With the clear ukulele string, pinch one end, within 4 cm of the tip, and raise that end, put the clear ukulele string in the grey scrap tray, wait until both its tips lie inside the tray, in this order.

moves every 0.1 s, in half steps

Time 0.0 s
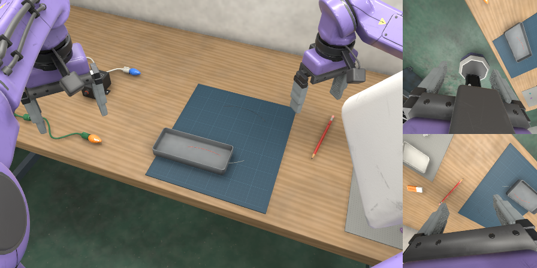C549 R563642397500600500409500459094e631605352 L445621363500600500591500541094e457561280

R500500500500500500495
R498500499500492500500
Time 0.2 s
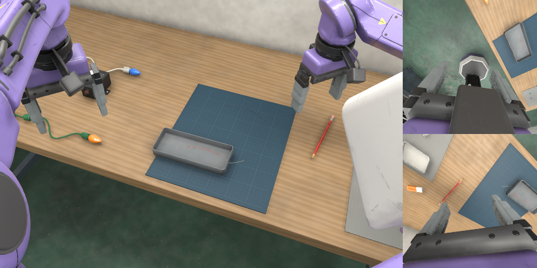C549 R563642397500600500409500458089e631605352 L445621363500600500591500541094e457562280

R494502498500480500495
R487506498500454500500
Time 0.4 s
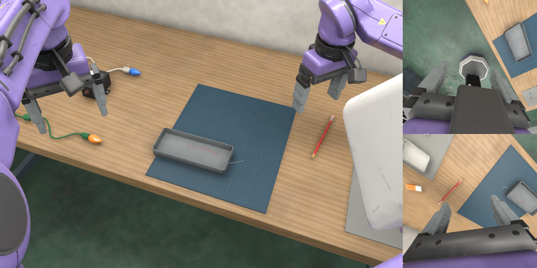C549 R563642397500600500411500454084e631605352 L445621363500600500591500541094e457562280

R478512497500426500495
R471516497500400500500
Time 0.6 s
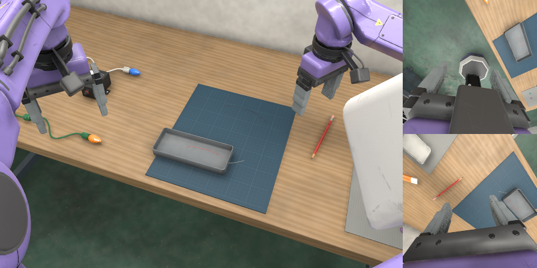C549 R561643397500600500421500439079e631605352 L445621363500600500591500541094e457562280

R466518496500382500495
R465520495500372500500
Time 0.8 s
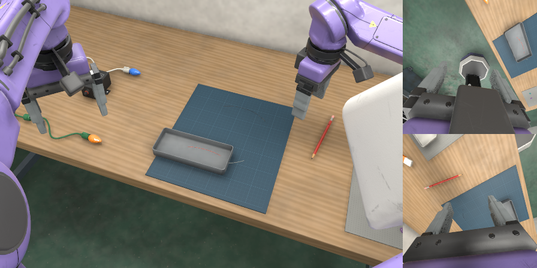C549 R559645397500600500443500418074e629604353 L445621363500600500591500541094e457562280

R463520494500366500495
R463522494500364500500
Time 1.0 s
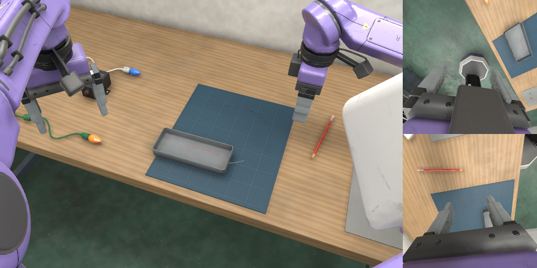C549 R556646396500600500474500403069e628603354 L445621363500600500591500541094e457562280

R463522494500364500495
R461522493500364500500
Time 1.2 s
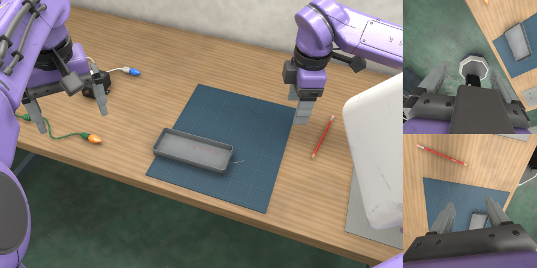C549 R553648396500600500509500400064e626603355 L445621363500600500591500541094e457562280

R463522494500364500495
R461522493500364500500
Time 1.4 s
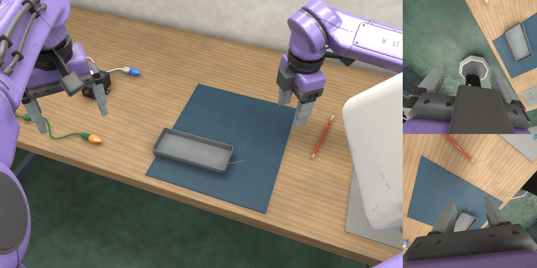C549 R550650395500600500542500409059e624602355 L445621363500600500591500541094e457562280

R462522496500364500496
R460524495500364500500
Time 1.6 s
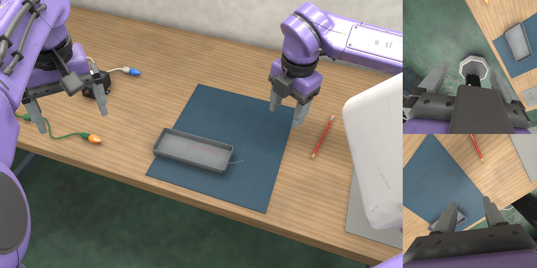C549 R547651395501600500571500429055e622601356 L445621363500600500591500541094e457562280

R462524496499364502495
R463526494499364502500e475502512
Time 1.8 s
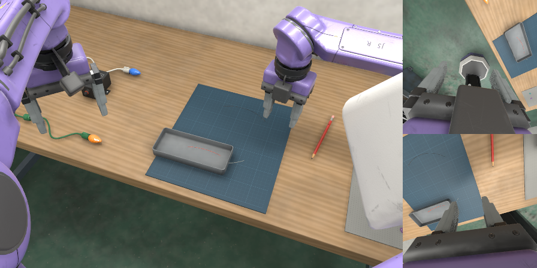C549 R545653394501600500591499458050e620601357 L445621363500600500591500541094e457562280

R463526494499366502495e475504512
R463528494500366500500
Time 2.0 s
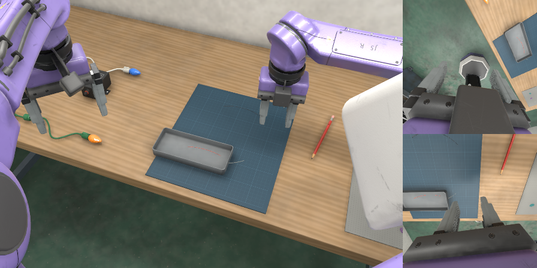C549 R542655394500600499600500491045e618601358 L445621363500600500591500541094e457562280

R463530494502364501495
R462532496502364501500
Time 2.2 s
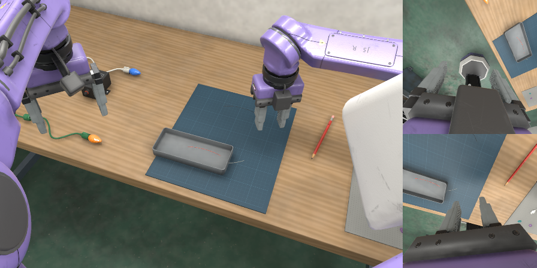C549 R539657394500600500597500525040e616601359 L445621363500600500591500541094e457562280

R463534494500364500495
R461536493500364500500
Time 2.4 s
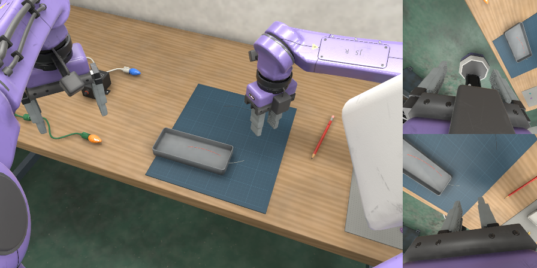C549 R536660393500600500582500557035e614601360 L445621363500600500591500541094e457562280

R461540493500364500495
R462546496500364500500
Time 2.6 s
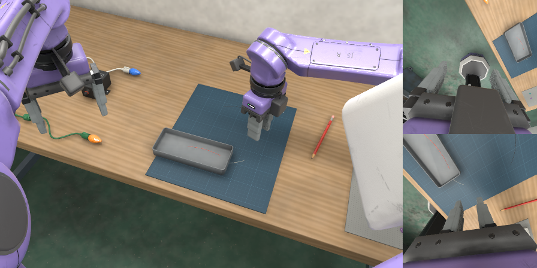C549 R533663393501600500558500581030e611601361 L445621363500600500591500541094e457562280

R462552496499366502500
R466562496499376502500
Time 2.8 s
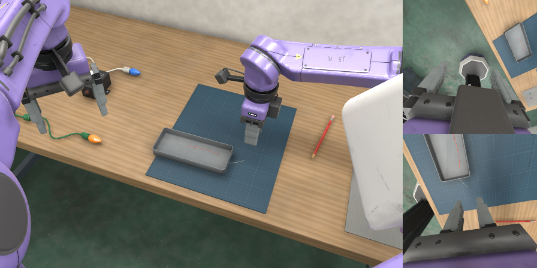C549 R531667392501600500527500596030e608601361 L445621363500600500591500541094e457562280

R470570494499392502500
R478568497500420500500
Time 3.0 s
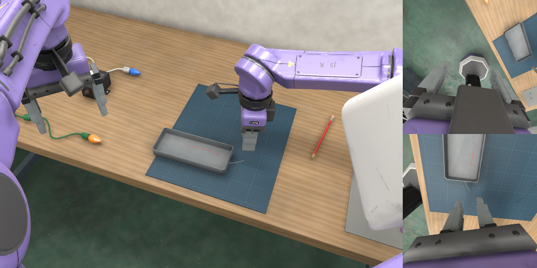C549 R528672392500600500499500600030e606602362 L445621363500600500591500541094e457562280

R485556497502448501500
R494540498
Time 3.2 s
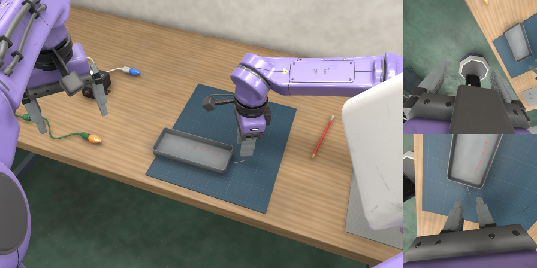C549 R527676392501600500486500599030e604604363 L445621363500600500591500541094e457562280

hold
hold
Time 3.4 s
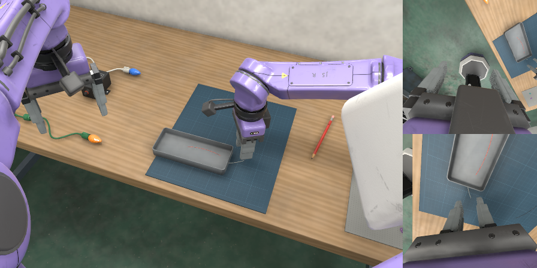C549 R527678392500600500483500599030e604605363 L445621363500600500591500541094e457562280

R500502500
hold
hold
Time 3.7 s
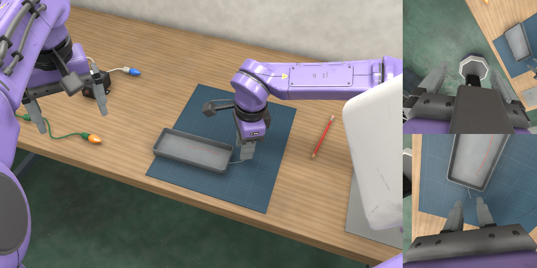C549 R527678392500600500483500598030e604605363 L445621363500600500591500541094e457562280

R499508502500500500491
R499518502500500500482
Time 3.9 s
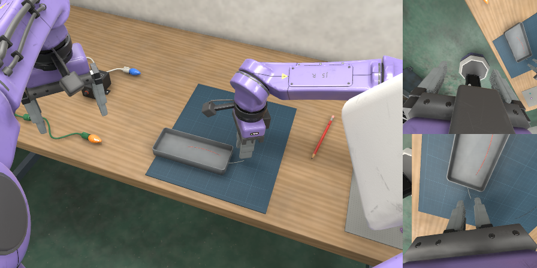C549 R527679392500600500483500598012e604605363 L445621363500600500591500541094e457562280

R499532502
R497542501500498500500
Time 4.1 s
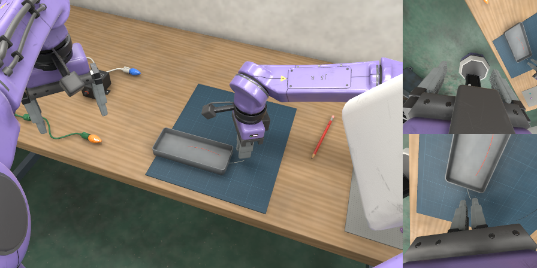C549 R527681392500600500483500598012e604606364 L445621363500600500591500541094e457562280

R497544501
R498542499
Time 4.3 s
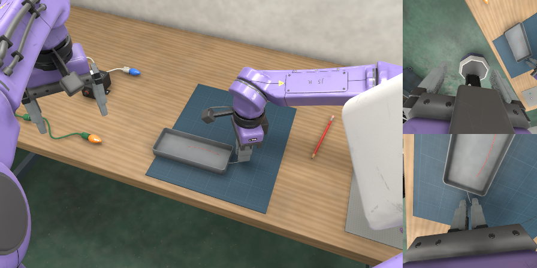C549 R527684392500600500482500598012e603608364 L445621363500600500591500541094e457562280

R500534500
R500526500
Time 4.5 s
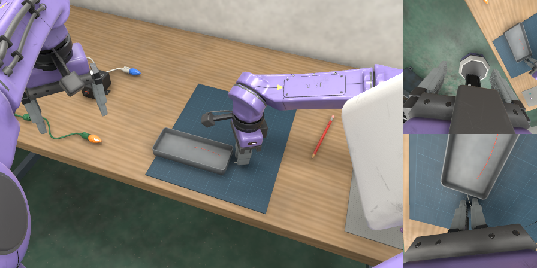C549 R527687392500600500482500598012e603609364 L445621363500600500591500541094e457562280

R500516500
R500512500
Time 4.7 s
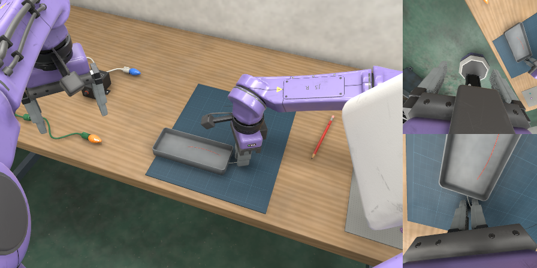C549 R527688392500600500482500598012e602610364 L445621363500600500591500541094e457562280

hold
hold
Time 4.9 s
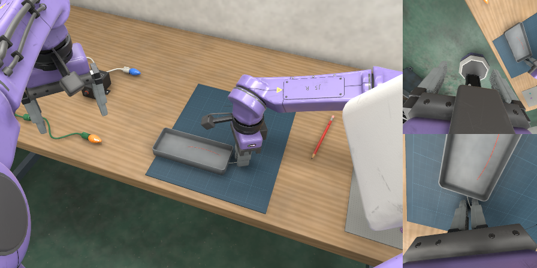C549 R527688392500600501482499598012e602610364 L445621363500600500591500541094e457562280

R500504500500500500496
hold
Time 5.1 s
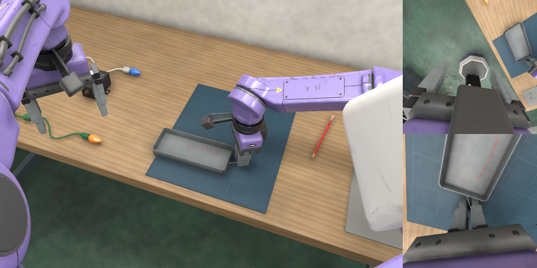C549 R527688392500600500482500598006e602610364 L445621363500600500591500541094e457562280

hold
hold
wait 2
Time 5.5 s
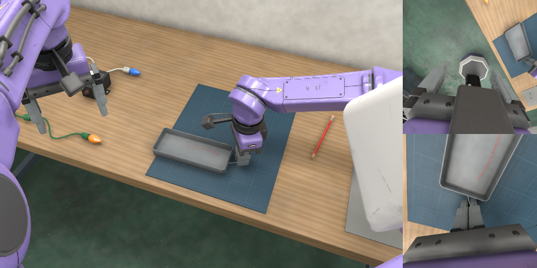C549 R527688392500600500482500598006e602610364 L445621363500600500591500541094e457562280

R501504503500500500497
hold
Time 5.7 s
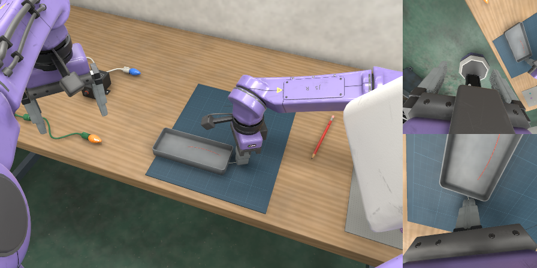C549 R527688392500600500482500598000e602610364 L445621363500600500591500541094e457562280

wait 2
R502502501
R502498501
R506494502
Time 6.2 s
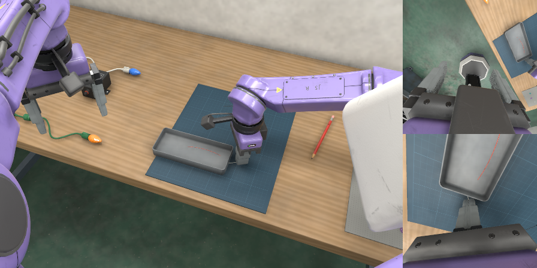C549 R527688392500600500482500598000e602610364 L445621363500600500591500541094e457562280

R512492501
R517492500
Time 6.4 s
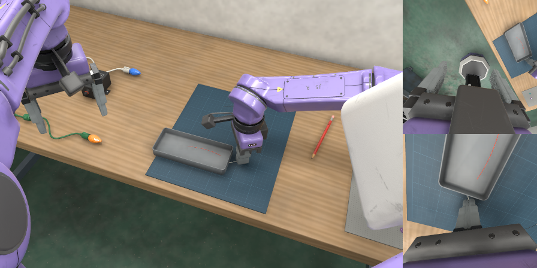C549 R527688392500600500482500598000e603610364 L445621363500600500591500541094e457562280

R522494500
R526496501
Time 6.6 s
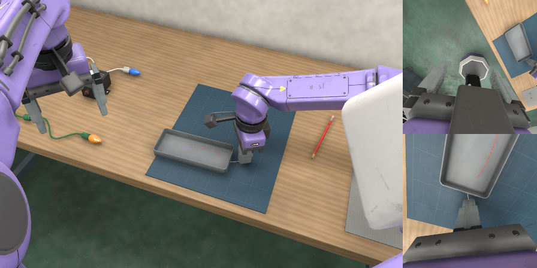C549 R529687392500600500482500598000e604609364 L445621363500600500591500541094e457562280

R529496503
R528496502
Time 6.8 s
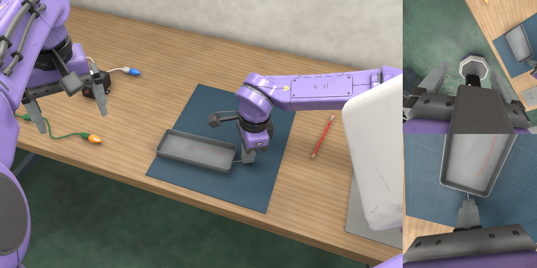C549 R531687392500600500482500598000e606609364 L445621363500600500591500541094e457562280

R526498501
R519498501
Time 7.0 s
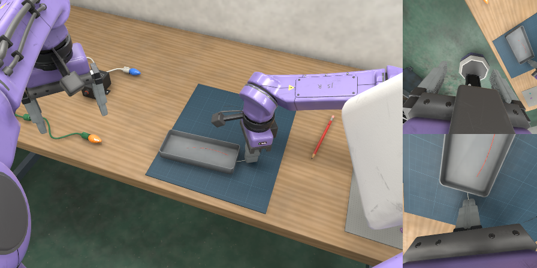C549 R533687392500600500482500598000e608609363 L445621363500600500591500541094e457562280

hold
hold
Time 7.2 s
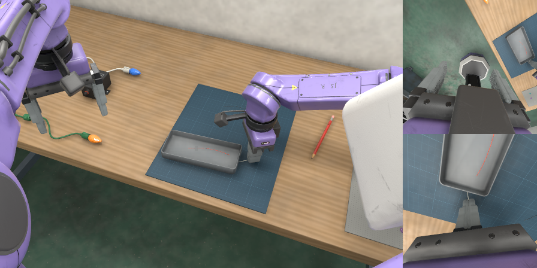C549 R534687392500600500482500598000e609609363 L445621363500600500591500541094e457562280

hold
hold
L505504506500504500492
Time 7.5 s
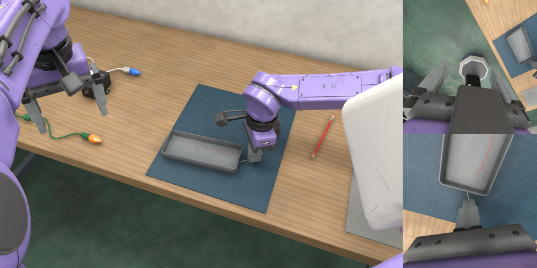C549 R534687393500600500482500598000e609609363 L445621363500600500591500541094e457562280

L514510515503510499484
L528520529506520499500
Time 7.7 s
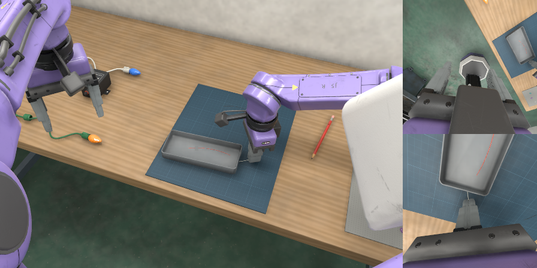C549 R534687392500600500482500598000e609609363 L446622364500600500592500540078e457562281

L543532544508528498492
L554544556511534498500
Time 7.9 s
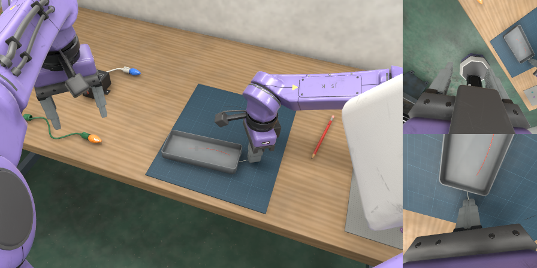C549 R534687393500600500482500598000e609609363 L448624366500600502594499534070e457563282

L561552563511540498492
L563560567513542499500
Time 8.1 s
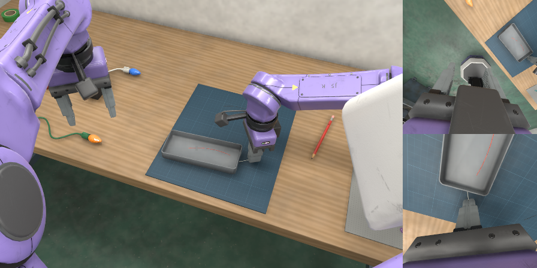C549 R534687393500600500482500598000e609609363 L452627371501600504597498526062e458565285

L565566568513542499492
L565572568513542499500
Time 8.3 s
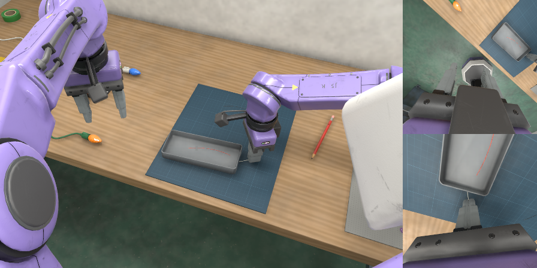C549 R534687393500600500482500598000e609609363 L457632376502600507599497515054e458568289

L563578567513540499492
L563584567513540502500
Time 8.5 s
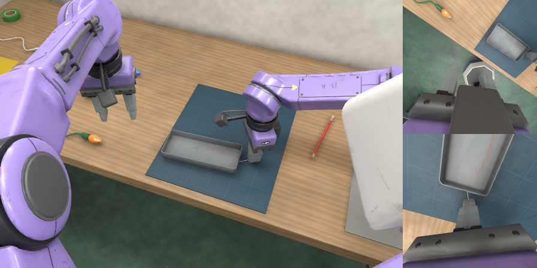C549 R534687393500600500482500598000e609609363 L462637381503599510600496504046e460571293

L561592566513538502492
L561598563513536502500
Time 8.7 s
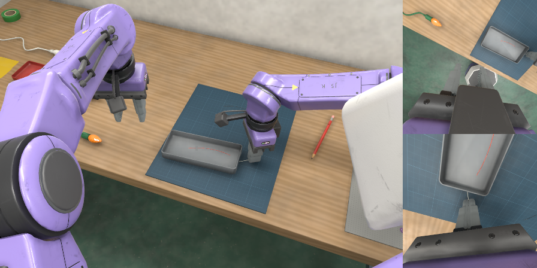C549 R534687393500600500482500598000e609609363 L466644386504599512600497494038e461575297

L557606561513534502492
L553614558511530502500
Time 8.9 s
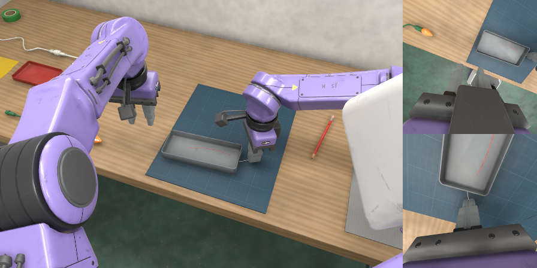C549 R534687393500600500482500598000e609609363 L470651391504599515599498485030e462580301

L549618553511526502500
L542614545509520501500
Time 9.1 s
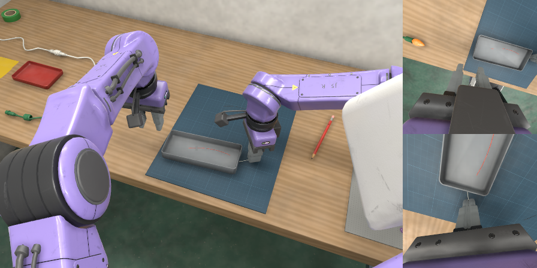C549 R534687393500600500482500598000e609609363 L474660395505598516597499478030e464585305

L533604537506514502500
L522582525504508501500
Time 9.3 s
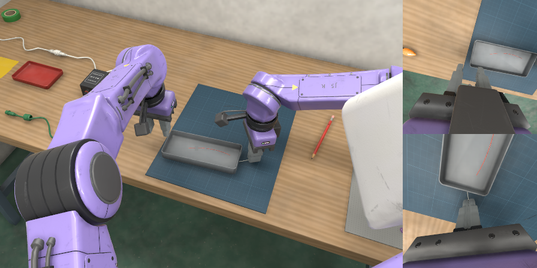C549 R534687393500600500482500598000e609609363 L477668398506598518596499473030e466591308

L513558516
L506534509
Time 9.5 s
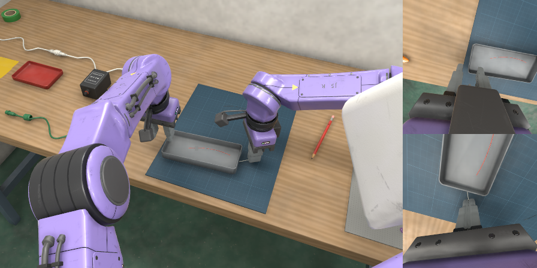C549 R534687393500600500482500598000e609609363 L478673400506598518596500472030e467595310

hold
hold
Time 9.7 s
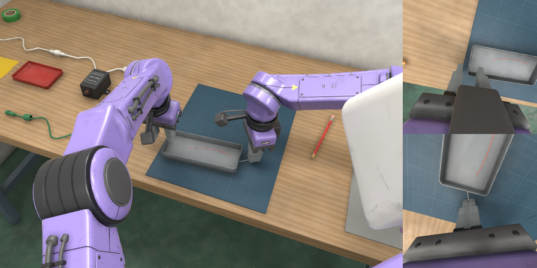C549 R534687393500600500482500598000e609609363 L479675400506598519596500471030e467596310

hold
hold
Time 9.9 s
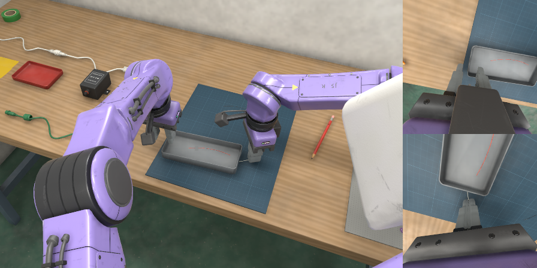C549 R534687393500600500482500598000e609609363 L479676400506598519596500471030e467596310

L500508500500500500495
L501516503500500500489
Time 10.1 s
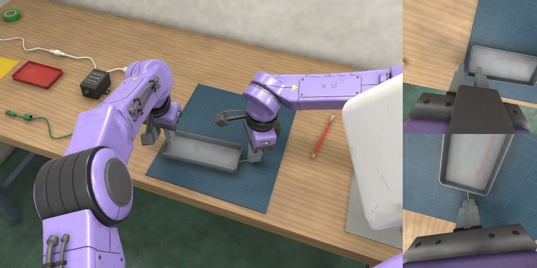C549 R534687393500600500482500598000e609609363 L479676400506598519596500472019e467596310

L501530506
L502538508500500500495
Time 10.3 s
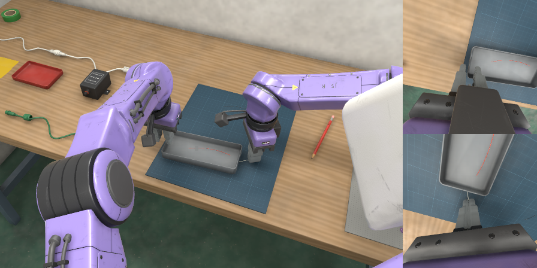C549 R534687393500600500482500598000e609609363 L479678401506598519596500472014e467598311

L502544508
L502544508
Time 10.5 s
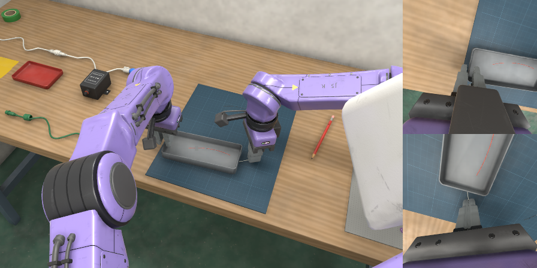C549 R534687393500600500482500598000e609609363 L479681402506598519596500472014e468600312

L501538506
L502530504
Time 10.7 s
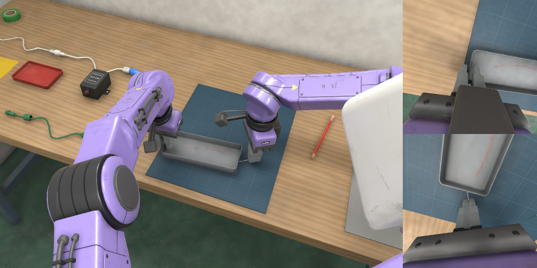C549 R534687393500600500482500598000e609609363 L479684402506598519596500471014e468603312

L501518503
hold
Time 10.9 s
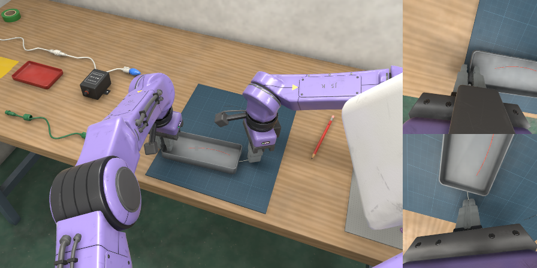C549 R534687393500600500482500598000e609609363 L479686402506598519596500471014e469604313

hold
L500500500500500500486
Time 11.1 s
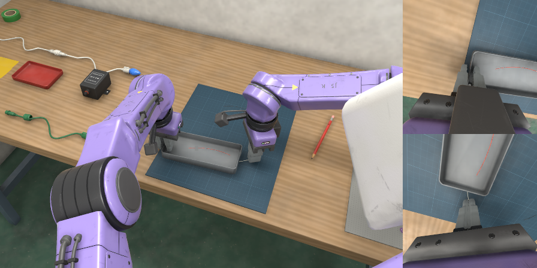C549 R534687393500600500482500598000e609609363 L479686402506598519596500471014e469605313

hold
hold
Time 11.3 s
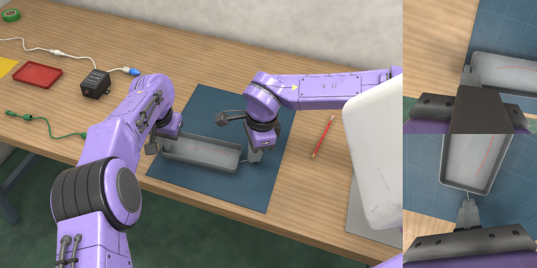C549 R534687393500600500482500598000e609609363 L479686402506598519596500471002e469605313

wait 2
L500496500501500498500
L500492500499500497500
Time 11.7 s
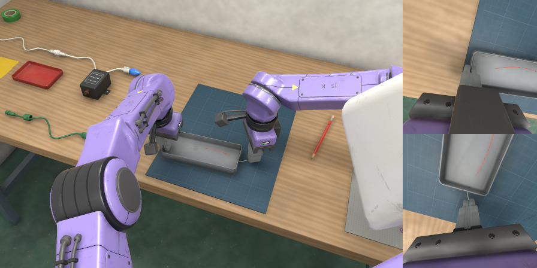C549 R534687393500600500482500598000e609609363 L479686402506598519596500471002e469605313

L500488500501500496500
L500486500499500494500
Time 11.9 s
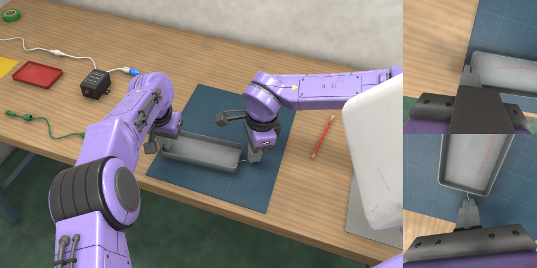C549 R534687393500600500482500598000e609609363 L479685402507598519596499471002e468604313

L498486499499500494500
L500488500
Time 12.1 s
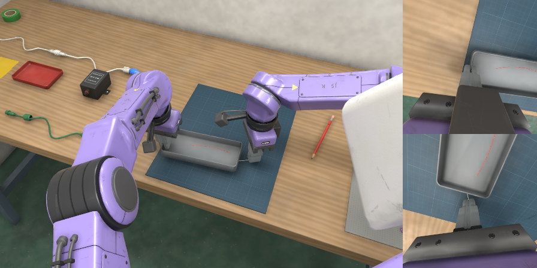C549 R534687393500600500482500598000e609609363 L479684402508598519596497471002e468604313

L500492500498500496500
hold
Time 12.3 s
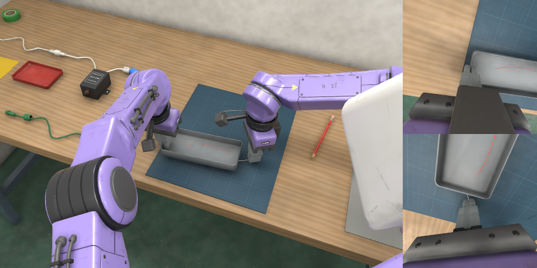C549 R534687393500600500482500598000e609609363 L479683402509598518596496471002e467604312

L501498498
hold
hold
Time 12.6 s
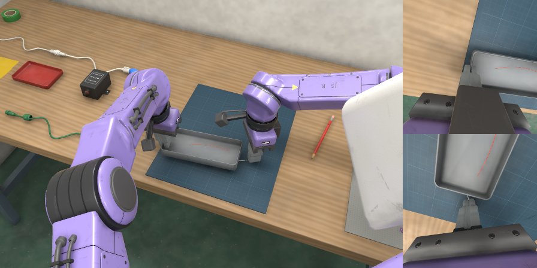C549 R534687393500600500482500598000e609609363 L479683402510598518596496472002e467604313

hold
R509500497 L497498501
R522500496e523506494 L494498501500502500500
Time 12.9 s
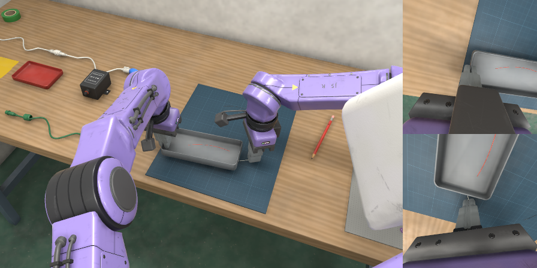C549 R534687393500600500482500598000e609609363 L479683402510598518596496471002e467604312

R546498490 L491498503500504500500
R565498486 L487500505500506500500
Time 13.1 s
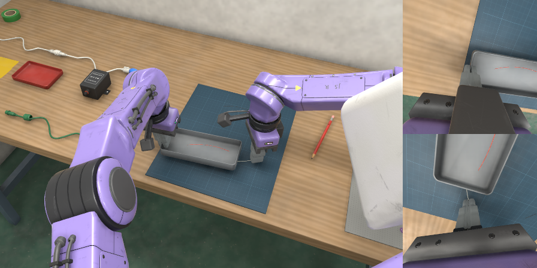C549 R536687392500600500482500598000e612609362 L478683402510598518596496471002e467605313

R585498483 L483500508502506501500
R596498481 L480500508502508501500
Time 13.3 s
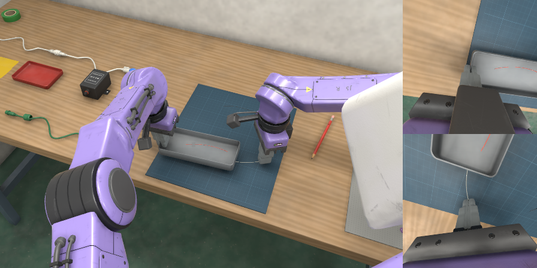C549 R542687391500600500482500598000e617609360 L477683403510598518595496469002e467606313

R598498480 L481500506
R600494478 L481498506502506501500
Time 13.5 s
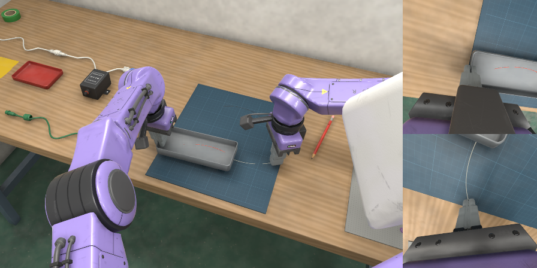C549 R550687390500600500482499598000e624610357 L476683404510598518594497467002e466607313

R590480482
R576460484 L491498503
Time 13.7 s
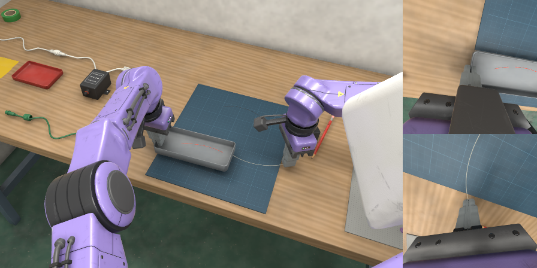C549 R557686388500600500482499598000e631610353 L475683404510598518594497466002e466608313

R548436490 L497502501500502500500
R523416494 L497504501
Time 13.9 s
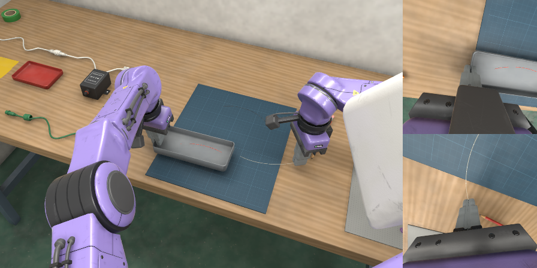C549 R562682388499600501482499598000e635610350 L474683404510598518594497466002e466608313

R504404498 L498508499
R494400501 L500510500501500503500
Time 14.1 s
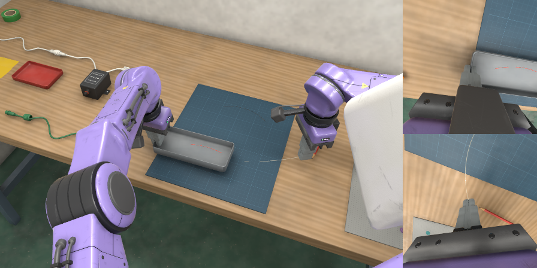C549 R563676387499600501482499598000e637608349 L474684404510598518594497465002e466608313

R492406502 L500512500
R493416500 L500512500502500504500
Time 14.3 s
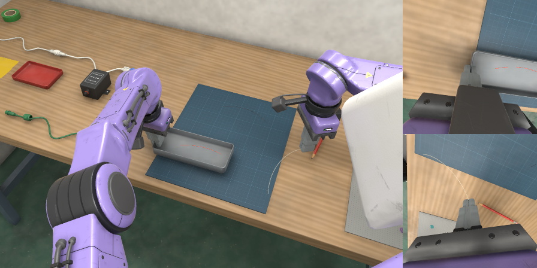C549 R562668388500600501482499598000e636606348 L474685404509598518594498466002e466609313

R494436498 L500510500
R496454499 L500508500501500503524
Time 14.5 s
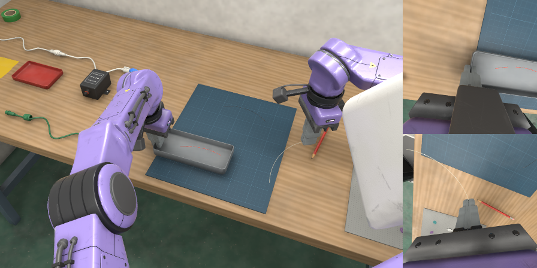C549 R562663387500600500482500598000e636604348 L474686404508598519594499466002e467609313

hold
hold
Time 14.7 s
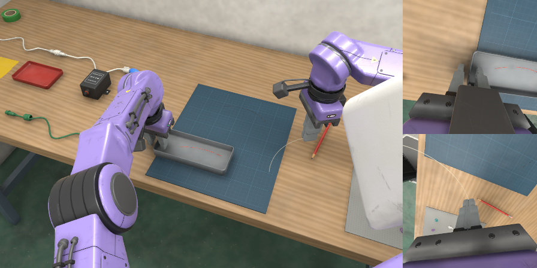C549 R561660387500600500482500598000e636603348 L474686404507598519594499466026e467609313

hold
R500498500
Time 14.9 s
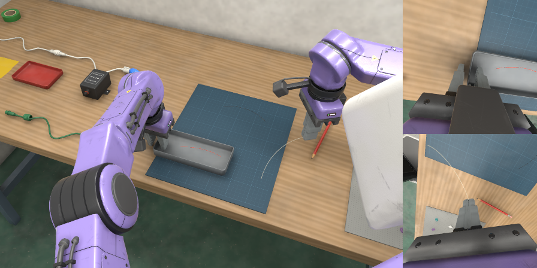C549 R561660388500600500482500598000e636603348 L474686404507598518594500466026e467609313

hold
hold
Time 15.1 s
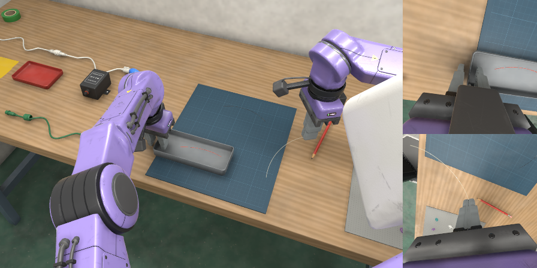C549 R561659388500600500482500598000e635603348 L474686404507598518594500466026e467609313

hold
hold
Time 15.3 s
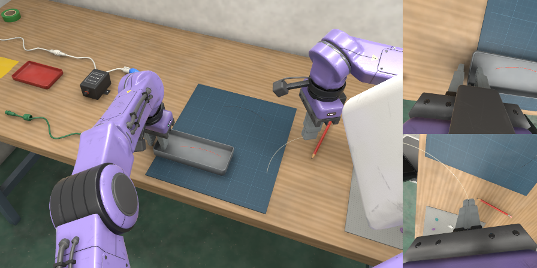C549 R561659388500600500482500598000e635603348 L474686404507598518594500466026e467609313

hold
hold
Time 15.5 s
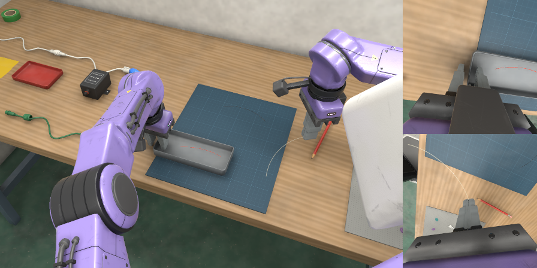C549 R561659388500600500482500598000e635603348 L474686404507598518594500466026e467609313

hold
hold
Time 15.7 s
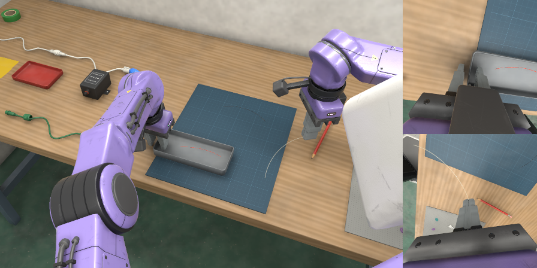C549 R561659388500600500482500598000e635603348 L474686404507598518594500466026e467609313

hold
hold
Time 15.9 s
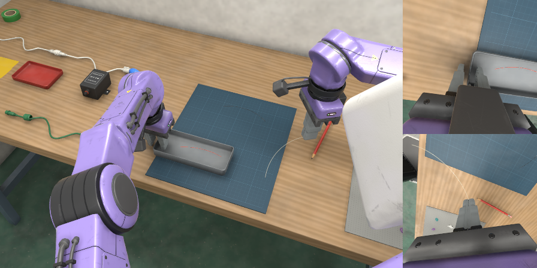C549 R561659388500600500482500598000e635603348 L474686404507598518594500466026e467609313

hold
hold
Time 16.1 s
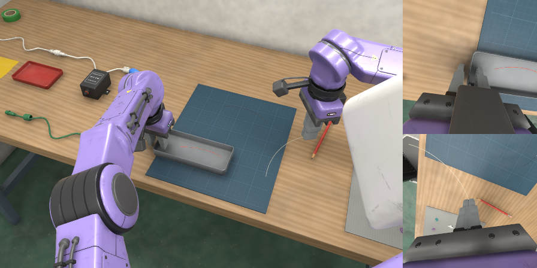C549 R561659388500600500482500598000e635603348 L474686404507598518594500466026e467609313

hold
hold
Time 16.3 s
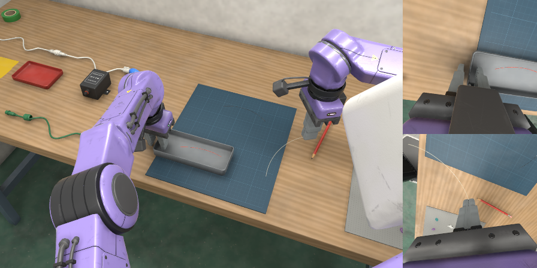C549 R561659388500600500482500598000e635603348 L474686404507598518594500466026e467609313

hold
hold
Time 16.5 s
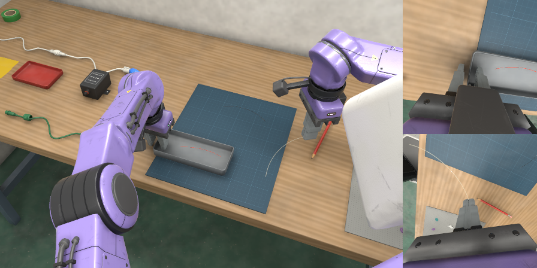C549 R561659388500600500482500598000e635603348 L474686404507598518594500466026e467609313

hold
hold
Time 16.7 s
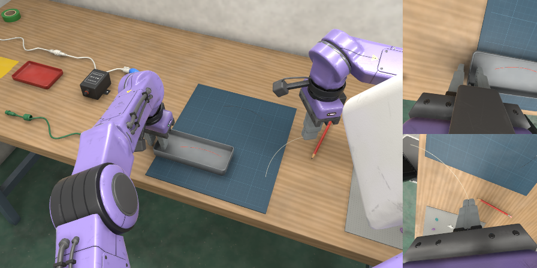C549 R561659388500600500482500598000e635603348 L474686404507598518594500466026e467609313

hold
hold
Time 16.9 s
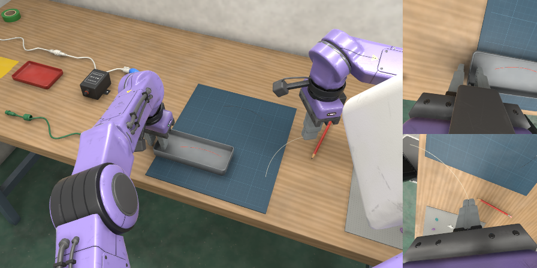C549 R561659388500600500482500598000e635603348 L474686404507598518594500466026e467609313

hold
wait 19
R493500500500506500500 L498482496
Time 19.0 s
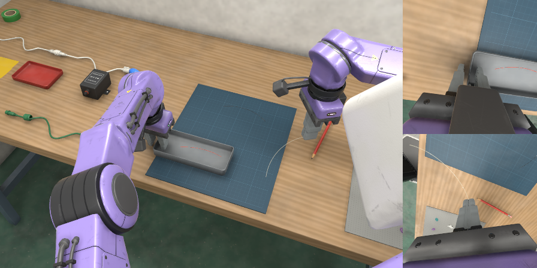C549 R561659388500600500482500598000e635603348 L474686404507598518594500466026e467609313

R483500500498512499500 L497462491
R463500501498524499500 L492428483500498500500
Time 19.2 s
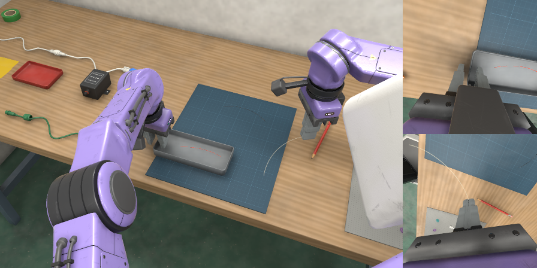C549 R560659388500600500485500599000e635602349 L474683404507598519594500466026e467607313

R444500503498534496500 L488402472500498500540e472412474
R429500505498542496500e436490541 L477382460497494501540
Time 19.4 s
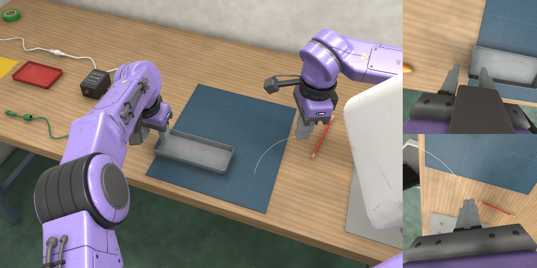C549 R556660388501600499494501600000e632601350 L473676402507598519594500466059e465602311

R421500506499548494500 L468378447493490500536
R417502504498550496500 L456384433490486500500
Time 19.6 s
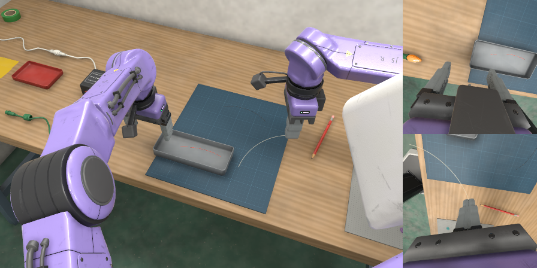C549 R550660388503600498506501600000e627600354 L471667398506598518595500469080e462594308

R415504504499552497500 L447396422487482501500
R415504504499552497500 L437412411484478501500
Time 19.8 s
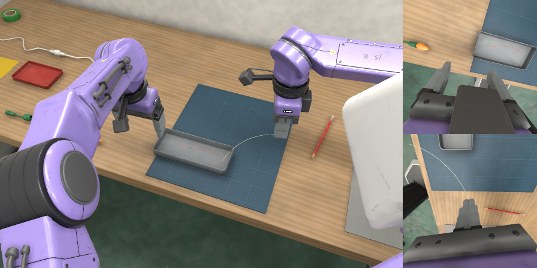C549 R544660389503600497519502598000e621600357 L467659393505599515596499473080e460586304

R415506504501552496500 L430426404482474502500
R415508504501552496500 L425440398481470504500
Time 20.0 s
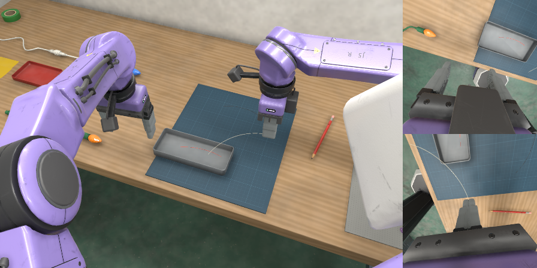C549 R538660389504600497532501595000e615599359 L462654386504599512598499479080e458580299

R415512504501552496500 L422450398481468504500
R415514504501552496500 L427460404481470504500
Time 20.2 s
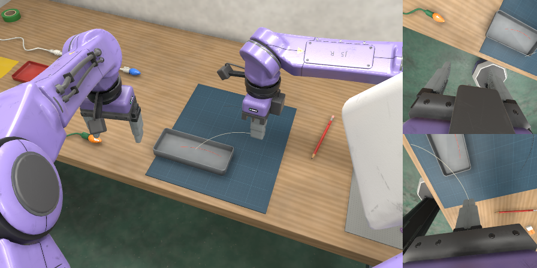C549 R532661389505600496545501590000e608599361 L456650378502600508599499487080e456574294

R416516506502552494500 L435468414483474503500
R416522506502552494500 L450478434486480503500
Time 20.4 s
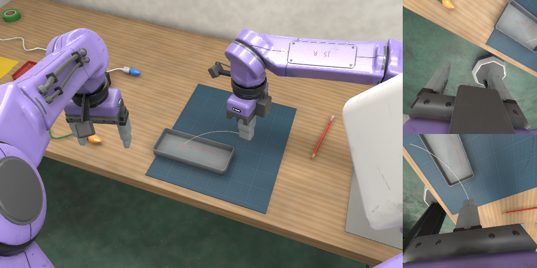C549 R525662390507600496556500583000e602600362 L452648372501600504600499494080e454571290

R418528507502550494500 L464486454489486502500
R423532506501546496500 L479494474
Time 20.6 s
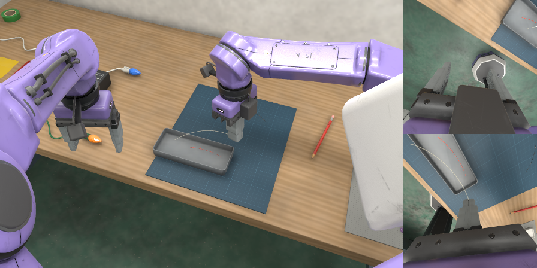C549 R519664390508600495566499575000e595601363 L449647368500600501600500498080e453569287

R433536505501540496500 L490498486
R452536503502530497500
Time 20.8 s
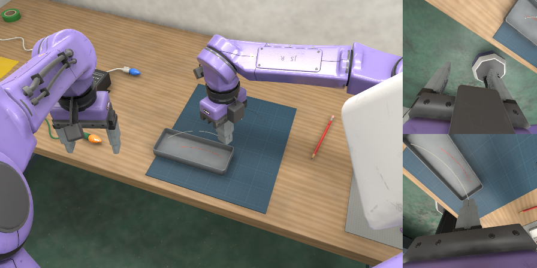C549 R514667390508599494574498567000e589602364 L448647367500600500600500499080e453568287

R467530502501520498500
R483520500503512499500
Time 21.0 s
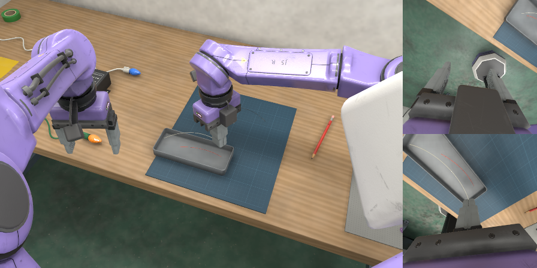C549 R512669390509599494577497563000e585604364 L448647367500600500600500499080e453568287

R492510502
hold
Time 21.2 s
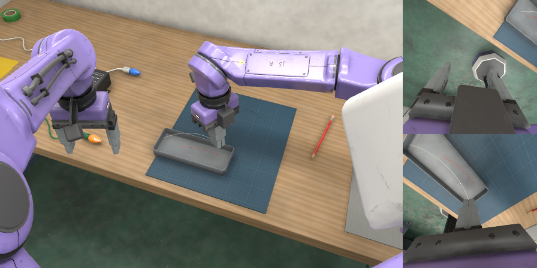C549 R511670390509599494579497562000e584605364 L448647367500600500600500499080e453568287

hold
hold
R503512499500496500500
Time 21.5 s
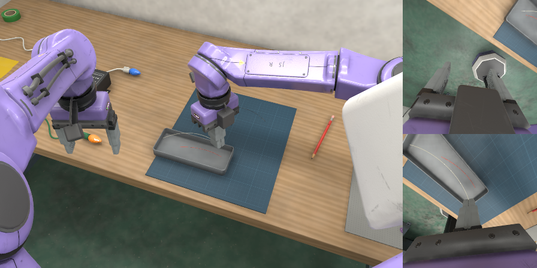C549 R511670391509599494579497562000e584605364 L448647367500600500600500499080e453568287

R503528499500494500500
R506550499
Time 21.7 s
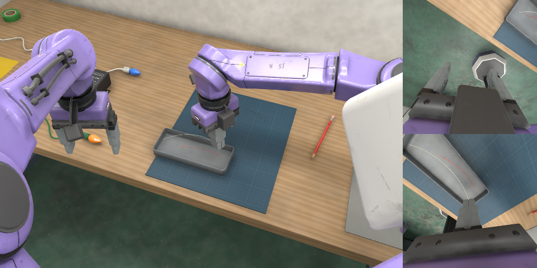C549 R511672391509599495578497563000e584605364 L448647367500600500600500499080e453568287

R503566499
R503572499
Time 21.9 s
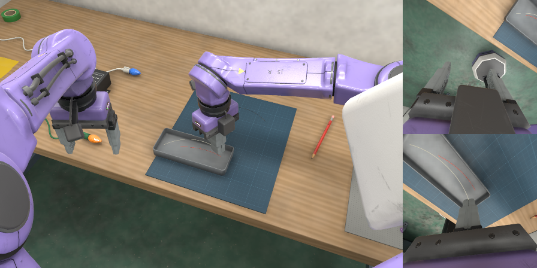C549 R512677391509599495577497564000e584607365 L448647367500600500600500499080e453568287

R500570500
R500556500
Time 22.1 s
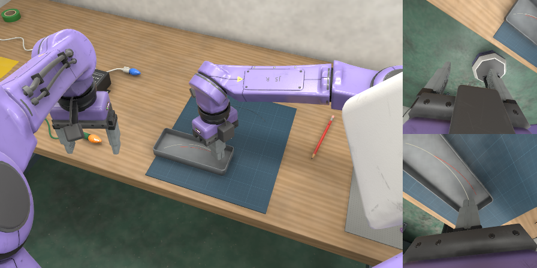C549 R512682391509599494577497564000e584610365 L448647367500600500600500499080e453568287

R500540500
R500524500
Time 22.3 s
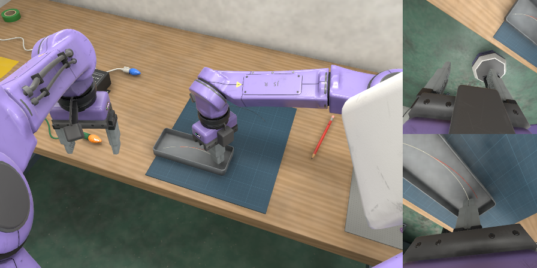C549 R512686391509599494577497564000e584612365 L448647367500600500600500499080e453568287

hold
hold
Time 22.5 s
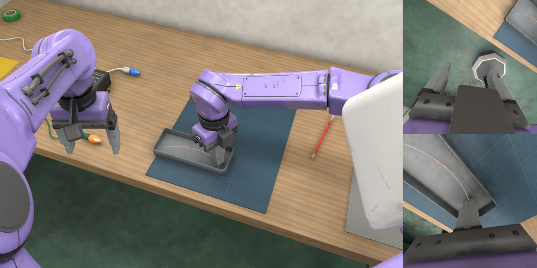C549 R512686391509599495577497564000e583613365 L448647367500600500600500499080e453568287

hold
hold
R500500500500500500511
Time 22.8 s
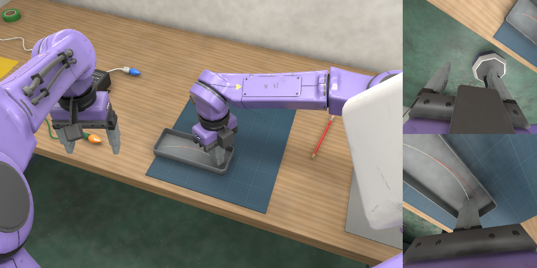C549 R511687391509599495577497564000e583613365 L448647367500600500600500499080e453568287

hold
hold
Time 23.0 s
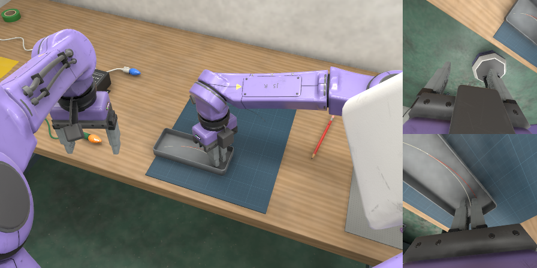C549 R512687391509599495577497564011e583613365 L448647367500600500600500499080e453568287

hold
R500498500
R500486500
R500468500
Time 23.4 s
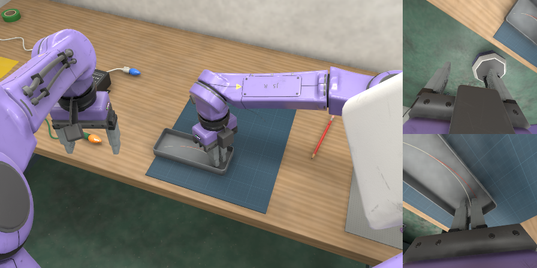C549 R511686391509599495577497564011e583613365 L448647367500600500600500499080e453568287

R496434502501500503500
R489404505
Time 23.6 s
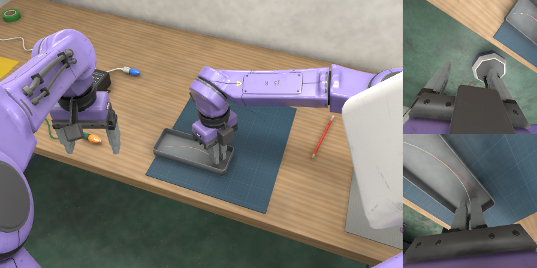C549 R511683391509599495577497564011e584611365 L448647367500600500600500499080e453568287

R472382512504500505500
R455374520504498508540
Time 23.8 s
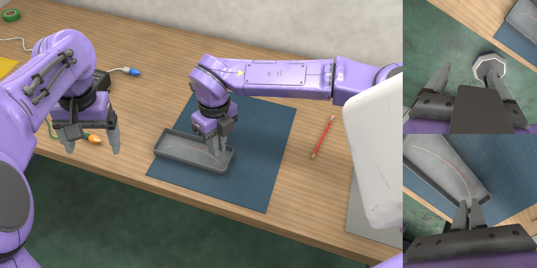C549 R510675391507600495577497564011e584607365 L448647367500600500600500499080e453568287

R440386527508500510540
R435406531507500512538
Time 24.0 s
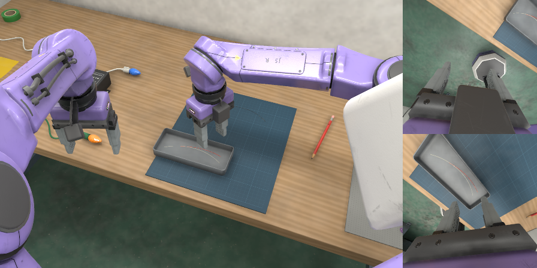C549 R506666393505600497577498564051e581603364 L448647367500600500600500499080e453568287

R443432526508500510500
R458456519
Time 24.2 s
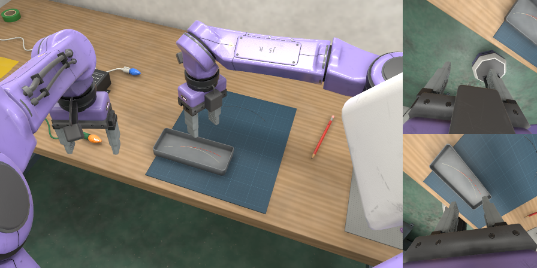C549 R501660395502600498577499564051e577601362 L448647367500600500600500499080e453568287

R475476512504500505500
R487488505
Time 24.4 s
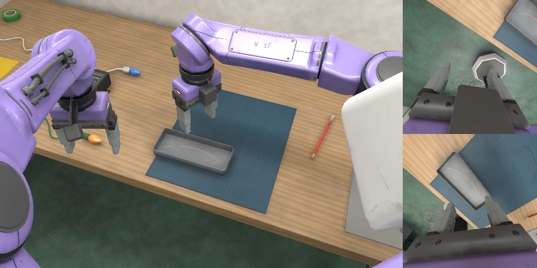C549 R499657396501600499577500564070e575601362 L448647367500600500600500499080e453568287

hold
hold
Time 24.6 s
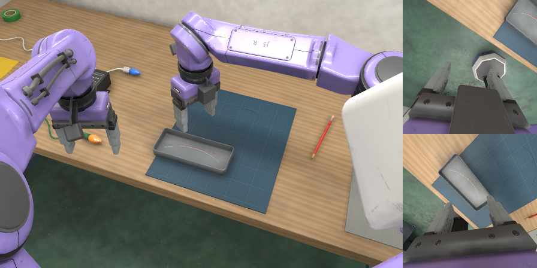C549 R498657397500600500577500564070e574600362 L448647367500600500600500499080e453568287

hold
hold
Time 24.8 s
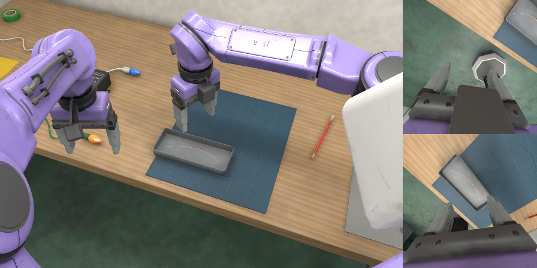C549 R498657397500600500577500564070e574600362 L448647367500600500600500499080e453568287

hold
hold
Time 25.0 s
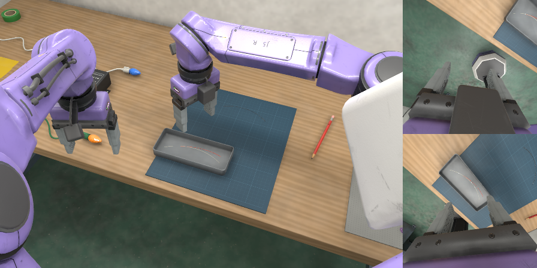C549 R498657397500600500577500564070e574600362 L448647367500600500600500499080e453568287

hold
hold
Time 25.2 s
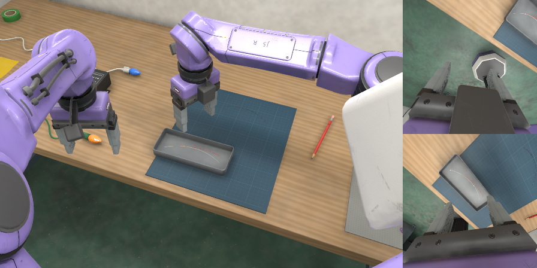C549 R498657397500600500577500564070e574600362 L448647367500600500600500499080e453568287

hold
hold
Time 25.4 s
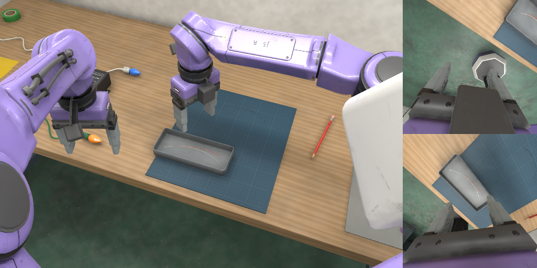C549 R498657397500600500577500564070e574600362 L448647367500600500600500499080e453568287

hold
hold
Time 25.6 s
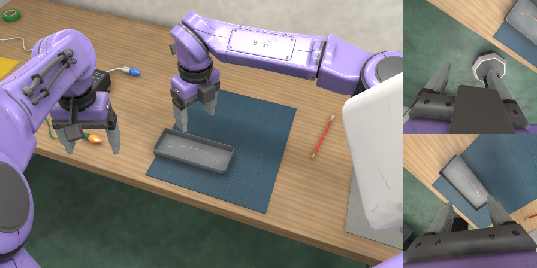C549 R498657397500600500577500564070e574600362 L448647367500600500600500499080e453568287

hold
hold
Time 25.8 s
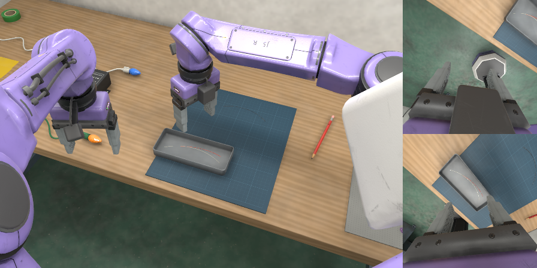C549 R498657397500600500577500564070e574600362 L448647367500600500600500499080e453568287

hold
hold
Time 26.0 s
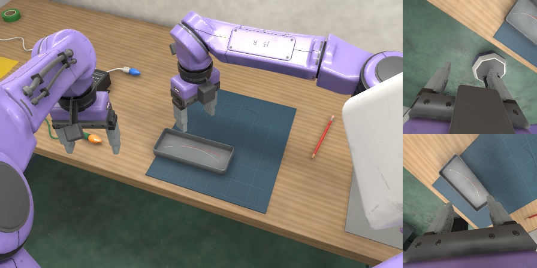C549 R498657397500600500577500564070e574600362 L448647367500600500600500499080e453568287

done
